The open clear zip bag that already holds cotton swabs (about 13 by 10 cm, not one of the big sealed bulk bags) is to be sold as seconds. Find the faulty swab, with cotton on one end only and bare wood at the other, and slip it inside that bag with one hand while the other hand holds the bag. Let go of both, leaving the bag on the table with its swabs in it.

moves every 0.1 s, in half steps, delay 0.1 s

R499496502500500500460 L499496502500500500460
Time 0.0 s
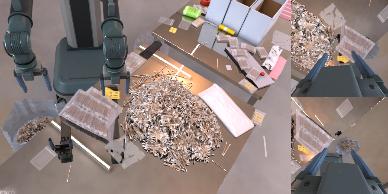C554 R414714404499600500401499486080e409651429 L488714405500600500401500487080e485651431

R505496494496500500460 L502496514497504501460
R511496481491502500460 L508496533491510505460
R520494468485504499500 L516494559483516507500
R527492453480504499500 L522492579478522509460
R530490443477504498460 L524488596474528512500
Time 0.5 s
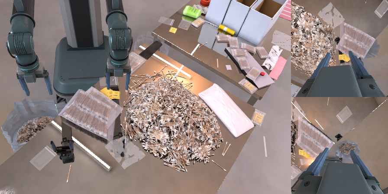C554 R418713397499600491401498488059e412651428 L491713416495599490400494498047e490651448

R533486436472504498471 L527484604472532513500
R536484435472506498500 L528480607470532512500
R538480436472506498500 L527476609470532512500
R533478436472506498500 L528472607470532512500
R535476437472504498500 L527468609470532512500
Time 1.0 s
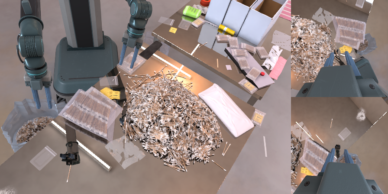C554 R427711381500595469400498493030e418651426 L498709442479593469405487527036e501651481

R535472437472504498500 L526466608472532513500
R534470439472506498500 L526464608472532513500
R531468440474506499500 L526462608472532513500
R531466440473504500500 L525460610472532511500
R531464440474504499500 L525458610472532511500
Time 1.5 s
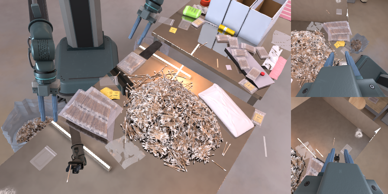C554 R436704364500584447400498498030e427651423 L506700471457578455419488557036e516651516

R531462441474506499500 L524456607472532511500
R531462446476506499500 L522456602472530511500
R528464451479504498500 L521458595475528510500
R521470461483502498500 L516466577480522508500
R513476473487502498500 L511476554488516506500
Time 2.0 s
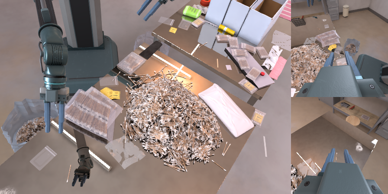C554 R445696349498571430400499502030e436651418 L512689498438561451437498578036e530651541

R507484486492502498500 L507486532494510504500
L502492514
hold
hold
hold
hold
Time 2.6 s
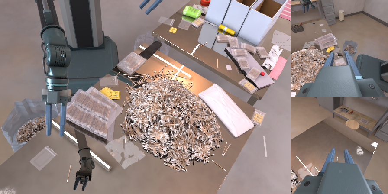C554 R446693346498568426400500503030e438651416 L513687503433557452442500581036e534651547

hold
R496496503 L496496503
hold
R496494503
hold
R497496501
R497496501500500500500
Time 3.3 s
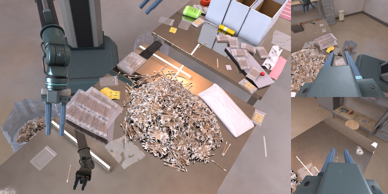C554 R446693346498567426400500503030e438651417 L513687503433557452442500581036e534651547

R499500502 L497502501
R499508502e500512500 L497508501e501512498
R499518502e500522500 L499518502e501522498
R497526501e500530500 L499528502e503530499
R499536502e500538500 L499536502e500538500
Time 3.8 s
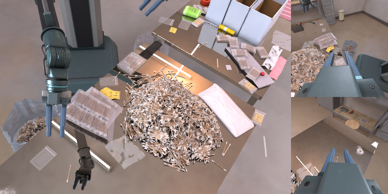C554 R446696346498568426400500503030e438653416 L513690503433557453442500581036e534653547

R499544502e501542498 L499544502e500542500
R499550502e500546496 L499550502e498546499
R498554504e500544496 L496554503e496544498
R496552503e500544496 L496552503e496544498
R497546501e501544498 L499546502e501544498
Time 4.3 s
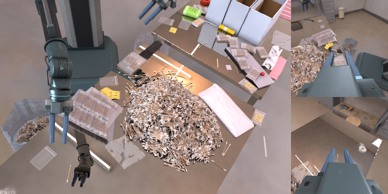C554 R446709346498569428400500503030e438665416 L513703503434559453442500581036e533665546

R499548502e501544498 L499548502e501544498
R499546502e501544498 L499548502e501544498
R499546502e501544498 L499546502e501544498
R499546502e501544498 L499546502e501544498
R499546502e501544498 L499546502e501544498
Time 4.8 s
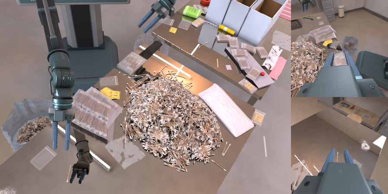C554 R446722346498569427400500503030e438677416 L513715503434559453442500581036e533677546

R499546502e501544498 L499548502e501544498
R499546502e501544498 L499546502e501544498
R499546502e501544498 L499546502e501544498
R497550501e500544496 L499548502e499544497
R497548501e499544497 L497548501e499544497
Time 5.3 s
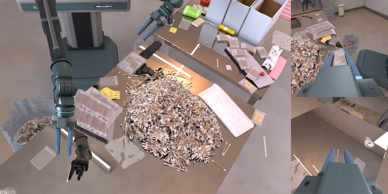C554 R446736346498569428400500503030e438692416 L513729503434559453442500581036e533692546

R497548501e501544498 L497548501e499544497
R499544502e500544500 L499546502e501544498
R499546502e501544498 L499546502e501544498
R499546502e501544498 L499546502e501544498
R500546500e501544498 L499546502e501544498
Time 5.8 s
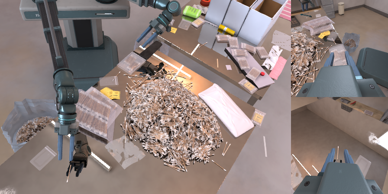C554 R446748347498569427400500503030e438705416 L513742503434559453442500581036e533705546

R500548500e501544498 L499548502e501544498
R499544502e500544500 L499544502e501544498
R499538502e500544504 L499538502e503544499
R499528502e500538504 L500528500e504538500
R499518502e499524502 L498518499e503524499
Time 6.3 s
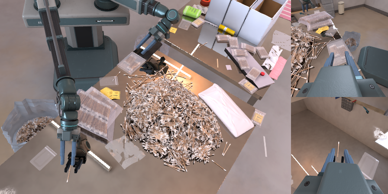C554 R446758346498568426400500503030e438715416 L513752503433558453442500581036e533715547

Re500510500 L497506501e501510498
hold
hold
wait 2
R500500500502500501500
R500504500504500500500
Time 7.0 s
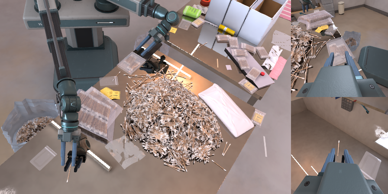C554 R446760346498568426400500503030e438718416 L513754503433557452442500581036e534718547

R503506499504500500500
R503506499504500500500
R503508499507500499500
R501508498507500499500
R501506498506500501500
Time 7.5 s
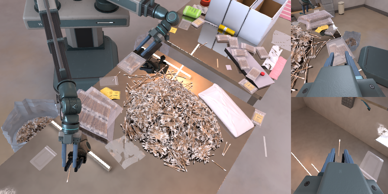C554 R447763346497571430400500503030e439718414 L513754503433557453442500581036e534718547

R500508500506500501500
R499508502507500499500
R497508501507500499500
R499508502507500499500
R500508500507500499500
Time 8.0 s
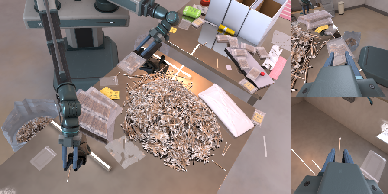C554 R447766346497576435400500503030e439718410 L513754503433557452442500581036e534718547

R499496502498500499500
hold
hold
hold
hold
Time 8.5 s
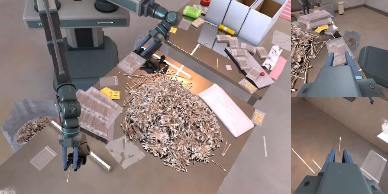C554 R447766346498576435400500503030e439718411 L513754503433557453442500581036e534718547

hold
R498498499500500500470
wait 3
R499498502
hold
R502498501
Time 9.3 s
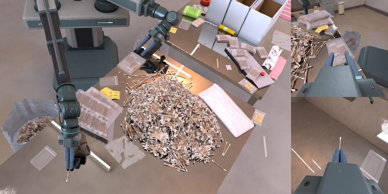C554 R447766346497576435400500503003e439718410 L513754503433557453442500581036e534718547

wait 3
R499496502 L499496502
R499484502e501488498 L499484502e500488500
R500468500e501470498 L499468502e500470500
R499450502e500460500 L499452502e502460501
R497442501e500456504 L497444501e502456501
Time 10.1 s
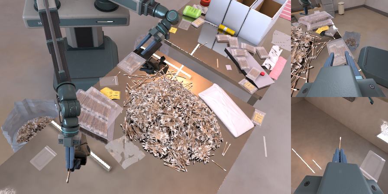C554 R447763346498576435400500503003e439715410 L513751503433557452442500581036e534715547

R497440501e500454504 L497440501e502454501
R499446502e502456501 L499446502e502456501
R499458502e501456494 L499458502e499456497
R499476502e502474492 Le497474496
Re500492496
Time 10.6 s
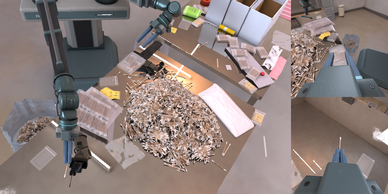C554 R447749346498576435400500503003e439701410 L513738503433557452442500581036e534701547

L500498500
hold
L499496502
hold
R503494512500492500500
R509492531498482499500 L499500502501500498500
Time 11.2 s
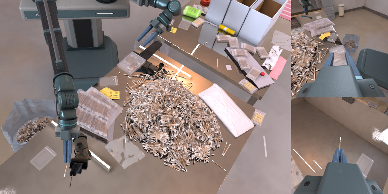C554 R447750346498576435400500503003e439702410 L513738503433557452442500581036e534702547

R515490552496470498500 L496500503
R520490570496460498500 L496502503501502498500
R523490580495454497500 L497504501502502496500
R525490586495450497500 L497504501
R528490589495446497500 L498504504502500496500
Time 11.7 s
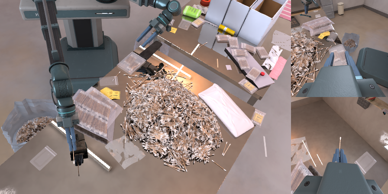C554 R452748360518574435403500474003e431701425 L513739503434559454443500582036e533701546

R527488591495444497500 L498504504
R527488591495446497500 L497504501502502496500
R527488591495446497500 L497504501
R527488591495446496500 L499504502502502496500
R527486591496446494500 L498504504
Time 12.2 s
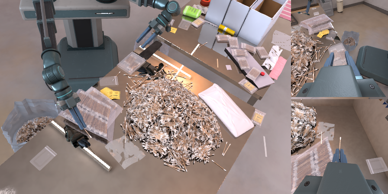C554 R460746387551571451431500428003e419701443 L513740503435562456444500583036e532701545

R525486590496446494500 L496504503501500498500
R525488590496446494500 L496504503501500498500
R525486590496446494500 L497504501504502497500
R525486590498446495500 L497502501
R525486590499446493500 L498502504502500496500
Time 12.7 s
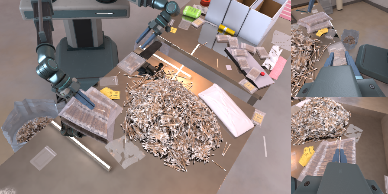C554 R466743409571566477469500405003e414702448 L512742504436564457444500583036e531702545

R525486590499446493500 L498504504502500496500
R524484592499446493500 L497504501502502496500
R524484592501446494500 L497502501502502496500
R523484589503446493500 L498502504
R522484588503446493500 L498502504502500496500
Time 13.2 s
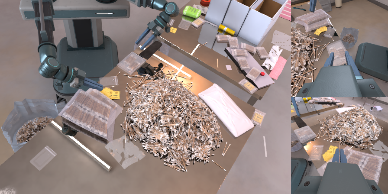C554 R474740435577561519524500403003e418702448 L512743504438567459445500584036e530702544

R523484591503446493500 L497504501502502496500
R523482589503448493500 L497504501502502496500
R522484584503450495500 L499502502502502496500
R517486575504456495500 L499502502
R514486558504466497500 L497500501501500498500
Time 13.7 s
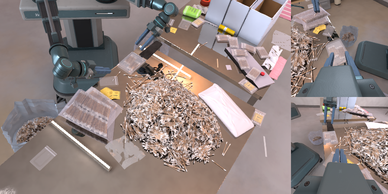C554 R479737456565556552563500422003e429702448 L512745504439569461446500584036e529702543

R509490540504476497500 L497500501501500498500
R505492522501486498500
R500496509
hold
hold
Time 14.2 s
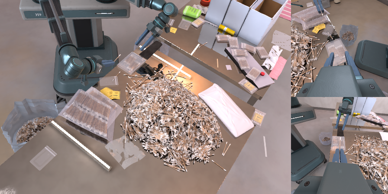C554 R482735466554553565577500436003e437701448 L511745504440570462447500585036e529701543

hold
hold
hold
R500498500
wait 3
R499500502 L499500502
R499512502e501516498 L499512502e500516500
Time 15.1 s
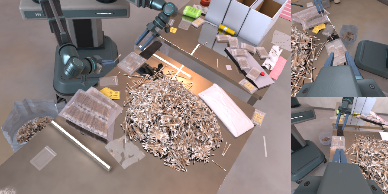C554 R482735465554553565577500436003e437701448 L511745504440570462447500584036e529701543

R499528502e501532498 L499530502e500532500
R499542502e502542501 L497542501e498542499
R499546502e502546501 L497548501e498546499
R499542502e501544498 L499542502e500544500
R498530499e501534498 L499530502e502534501
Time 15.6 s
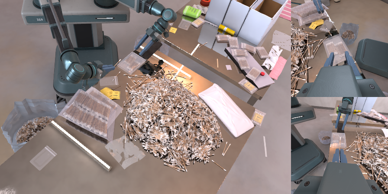C554 R482745466554553565577500436003e437710448 L511755504440570462447500584036e529710543

R498512499e501516498 L499512502e500516500
hold
hold
L500500500501500498500
R499498502 L500506500503500495500
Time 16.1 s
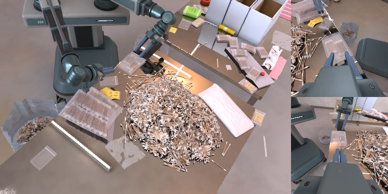C554 R482748465554553565577500436003e437714448 L511758504440570462447500585036e529714543

L500510500505500494500
L499512502505500494500
L502510501503500493500
L502510501503500493500
L500510500504500491500
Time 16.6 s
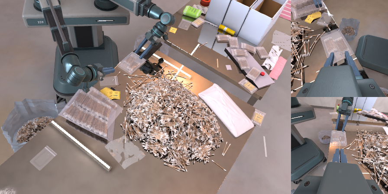C554 R482748465554553565577500436003e437714448 L512761504444575464447500585036e527714542

L497512501504500491500
L499510502506500492500
L499510502506500492500
L498510499504500491500
L497510501504500491500
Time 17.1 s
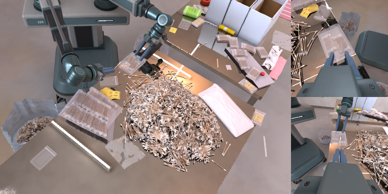C554 R482748465554553565577500436003e437714448 L512765504450580468447500585036e524714540

L499510502506500492500
L499498502500500500500
hold
hold
hold
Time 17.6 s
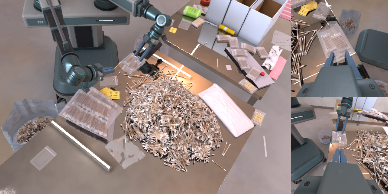C554 R482748465554553565577500436003e437714448 L512765504451582469447500585036e523714540

hold
hold
hold
hold
hold
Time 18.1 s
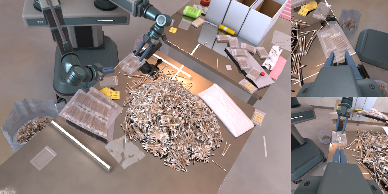C554 R482748465554553565577500436003e437714448 L512765504451582469447500585036e523714540

hold
hold
hold
hold
hold
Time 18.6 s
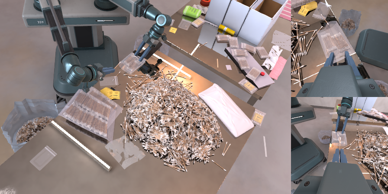C554 R482748465554553565577500436003e437714448 L512765504451582469447500585036e523714540

hold
hold
hold
hold
hold
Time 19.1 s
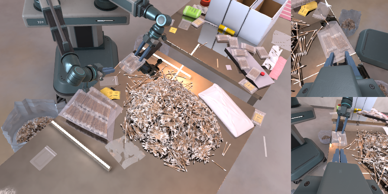C554 R482748465554553565577500436003e437714448 L512765504451582469447500585036e523714540

hold
hold
hold
hold
hold
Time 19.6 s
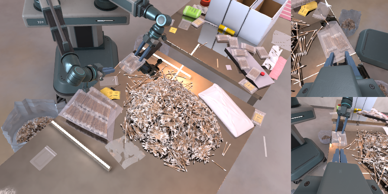C554 R482748465554553565577500436003e437714448 L512765504451582469447500585036e523714540

hold
hold
hold
hold
hold
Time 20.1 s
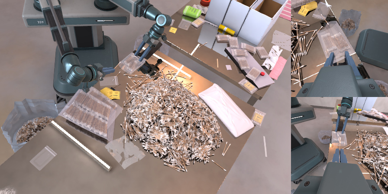C554 R482748465554553565577500436003e437714448 L512765504451582469447500585036e523714540

hold
hold
hold
hold
hold
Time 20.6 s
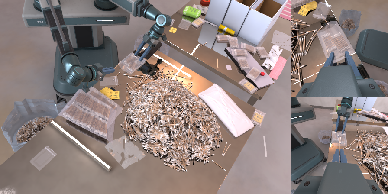C554 R482748465554553565577500436003e437714448 L512765504451582469447500585036e523714540

hold
hold
hold
hold
hold
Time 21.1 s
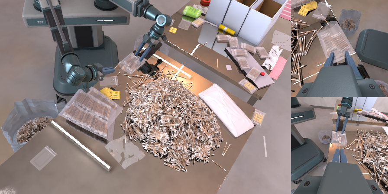C554 R482748465554553565577500436003e437714448 L512765504451582469447500585036e523714540

hold
hold
hold
hold
hold
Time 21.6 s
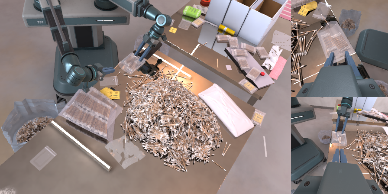C554 R482748465554553565577500436003e437714448 L512765504451582469447500585036e523714540

hold
L498498499500500500496
hold
hold
L499498502
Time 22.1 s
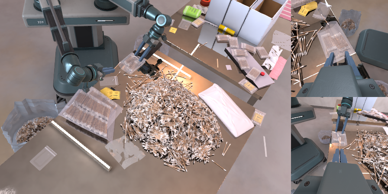C554 R482748465554553565577500436003e437714448 L512765504451582469447500585035e523714540

hold
L499498502500500500496
hold
L499498502500500500496
hold
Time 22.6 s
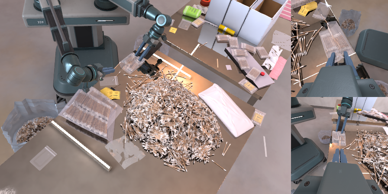C554 R482748465554553565577500436003e437714448 L512765504451582469447500585025e523714540

L500498500500500500496
hold
L499498502500500500496
hold
L499498502500500500496
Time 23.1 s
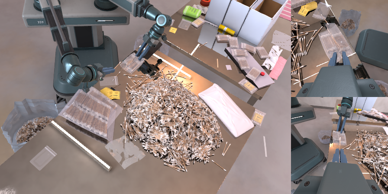C554 R482748465554553565577500436003e437714448 L512765504451582469447500585017e523714540

hold
L498498499500500500496
hold
L499498502500500500497
hold
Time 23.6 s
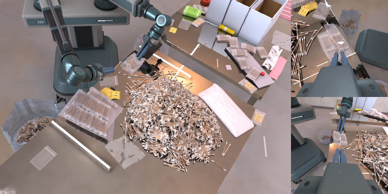C554 R482748465554553565577500436003e437714448 L512765504451582469447500585005e523714540

L499498502500500500497
hold
hold
hold
hold
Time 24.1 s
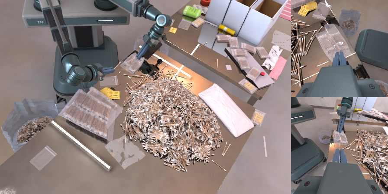C554 R482748465554553565577500436003e437714448 L512765504451582469447500585002e523714540

L500498500500500500506
hold
hold
hold
hold
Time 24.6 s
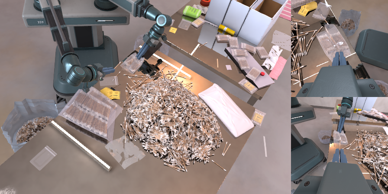C554 R482748465554553565577500436003e437714448 L512765504451582469447500585002e523714539

hold
hold
R501510503494498504500
R500522504489494508500
R501528507486492511500 L499498502
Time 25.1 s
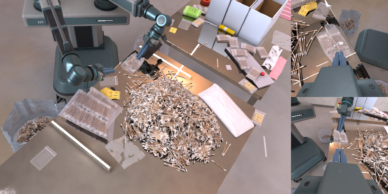C554 R482749466553556564577500437003e437714449 L512765504451582469447500585002e523714539

R502530505485492513500
R504532506483492512500
R505530509483492512500
R507528517484494510500
R515524525486498511500
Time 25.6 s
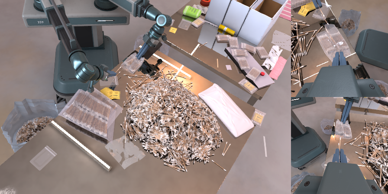C554 R484759468540571558582500443003e445714454 L512765504451582469447500585002e523714540

R522516533490500506500
R525506536494500504500
R526502539
R526502539497500501500
R526502539497500501500
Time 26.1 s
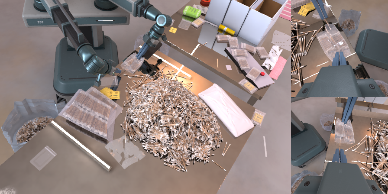C554 R490762477537575554582500443003e451714463 L512765504451582469447500585002e523714540

R524500538
R522500533499500502500
R519500529
R514498522
R509498518
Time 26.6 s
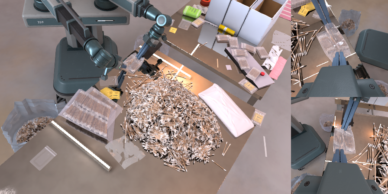C554 R496762486536577553582500443002e457714473 L512765504451582469447500585002e523714540

R507498512
R505498509
hold
hold
hold
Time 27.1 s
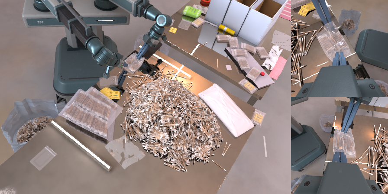C554 R497762488536577553582500443002e458714475 L512765504451582469447500585002e523714540

hold
hold
hold
R498498499498502499510
R498498499498500499507
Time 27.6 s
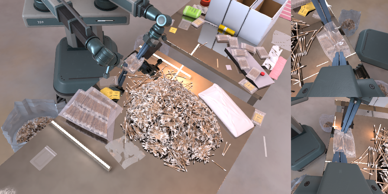C554 R497762488536577553582500443002e458714475 L512765504451582469447500585002e523714540

R499498502500500500500
hold
hold
hold
hold
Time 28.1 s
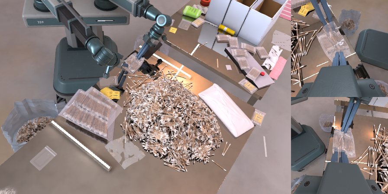C554 R497762488537577553582500443009e458714475 L512765504451582469447500585002e523714540

hold
hold
hold
R492496494
R485496481
R478496467501500498500
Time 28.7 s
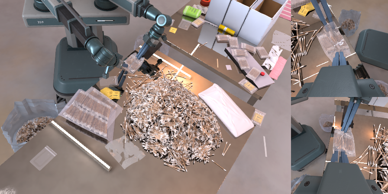C554 R496762487537577553582500443009e458714475 L512765504451582469447500585002e523714540

R471494459
R470494461
R474496467501500498500
R484496479
R494498490
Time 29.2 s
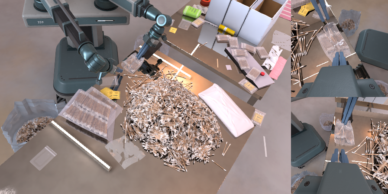C554 R489762477538575553582499443009e451714465 L512765504451582469447500585002e523714540

R498498499
hold
hold
hold
R499498502500500500491
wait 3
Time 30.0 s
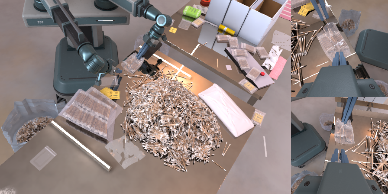C554 R489762476538576553582499443009e451714464 L512765504451582469447500585002e523714540

hold
hold
R503498504
R507502512499500502500
R515504520498500504500
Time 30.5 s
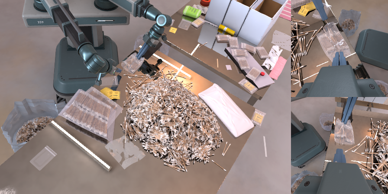C554 R490762477537576553582500443000e452714466 L512765504451582469447500585002e523714540

R517504524496500505500
R519504525
R518502527496500503500
R516500526
R515498523
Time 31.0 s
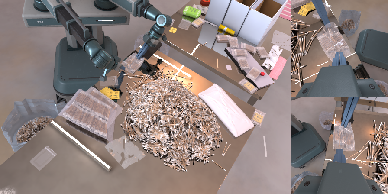C554 R495763484535578551582501443000e457714472 L512765504451582469447500585002e523714540

R514498518
R509498513
R506498510
R503498508
hold
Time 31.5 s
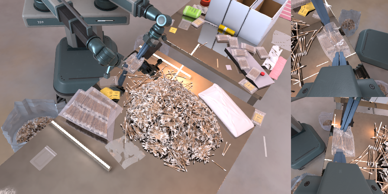C554 R498764487535579551582501443000e459714475 L512765504451582469447500585002e523714540

R499496502
hold
hold
R499498502
hold
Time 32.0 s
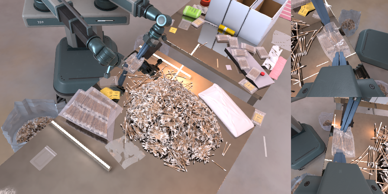C554 R498764488535578551582501443000e459714475 L512765504451582469447500585002e523714540

hold
R489496486
R478494472501500498500
R469490463503500495500
R468488460504500495500
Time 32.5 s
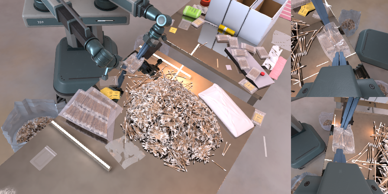C554 R495763484536578552582500443000e458714473 L512765504451582469447500585002e523714540

R471488464506500496500
R478490472504500495500
R485492484
hold
hold
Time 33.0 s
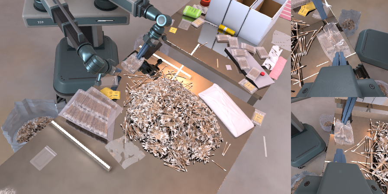C554 R489761476538575554582499443000e451714464 L512765504451582469447500585002e523714540

hold
R499498502500500500526 L497498501500500500524
hold
hold
L500498500
hold
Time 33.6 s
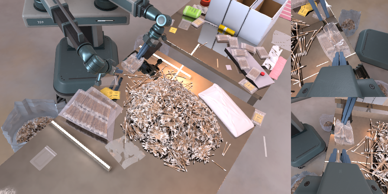C554 R489761476538575554582500443026e451714464 L512765504451582469447500585002e523714539

hold
hold
hold
hold
hold
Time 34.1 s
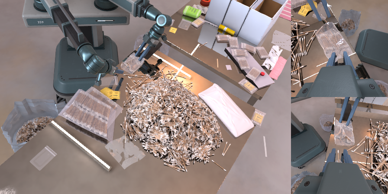C554 R489761476538575554582500443026e451714464 L512765504451582469447500585026e523714539

hold
R499494502 L499494502
R499482502e501484498 L499482502e497484501
R500466500e501468498 L497466501e497468501
R498452499e500458496 L497452501e499458502
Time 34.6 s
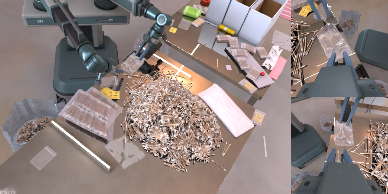C554 R490758476538575554582500443026e451711464 L512762504451582469447500585026e523711539

R497442501e498456495 L499442502e503456504
R499440502e498456495 L499440502e505456504
R499444502e500456496 L500444500e501456503
R497446501e501456498 L500444500e499456502
R497448501e501456498 L499448502e499456502
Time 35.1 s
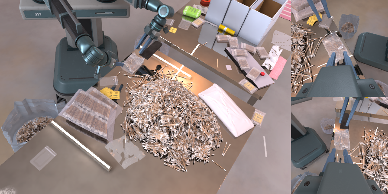C554 R490746476539573556582500443026e451701463 L512750504450581469447500585026e524701540

R499448502e503456499 L497448501e496456503
R499456502e504456502 L497454501e494456499
R499470502e505468503 L499470502e494468499
hold
hold
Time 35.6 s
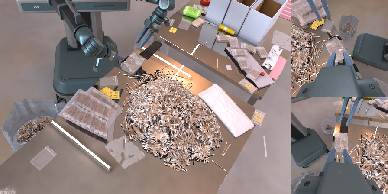C554 R489736476538575554582500443026e451689464 L512740504451582469447500585026e523689540

hold
hold
hold
hold
hold
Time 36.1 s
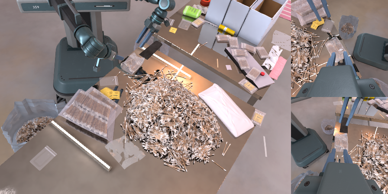C554 R490736476538575555582500443026e451689464 L512741504451582469447500585026e523689540

hold
hold
hold
hold
hold
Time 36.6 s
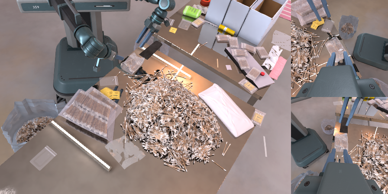C554 R490736476538575555582500443026e451689464 L512741504451582469447500585026e523689540

hold
hold
hold
hold
hold
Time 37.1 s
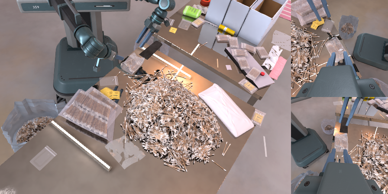C554 R490736476538575555582500443026e451689464 L512741504451582469447500585026e523689540

done
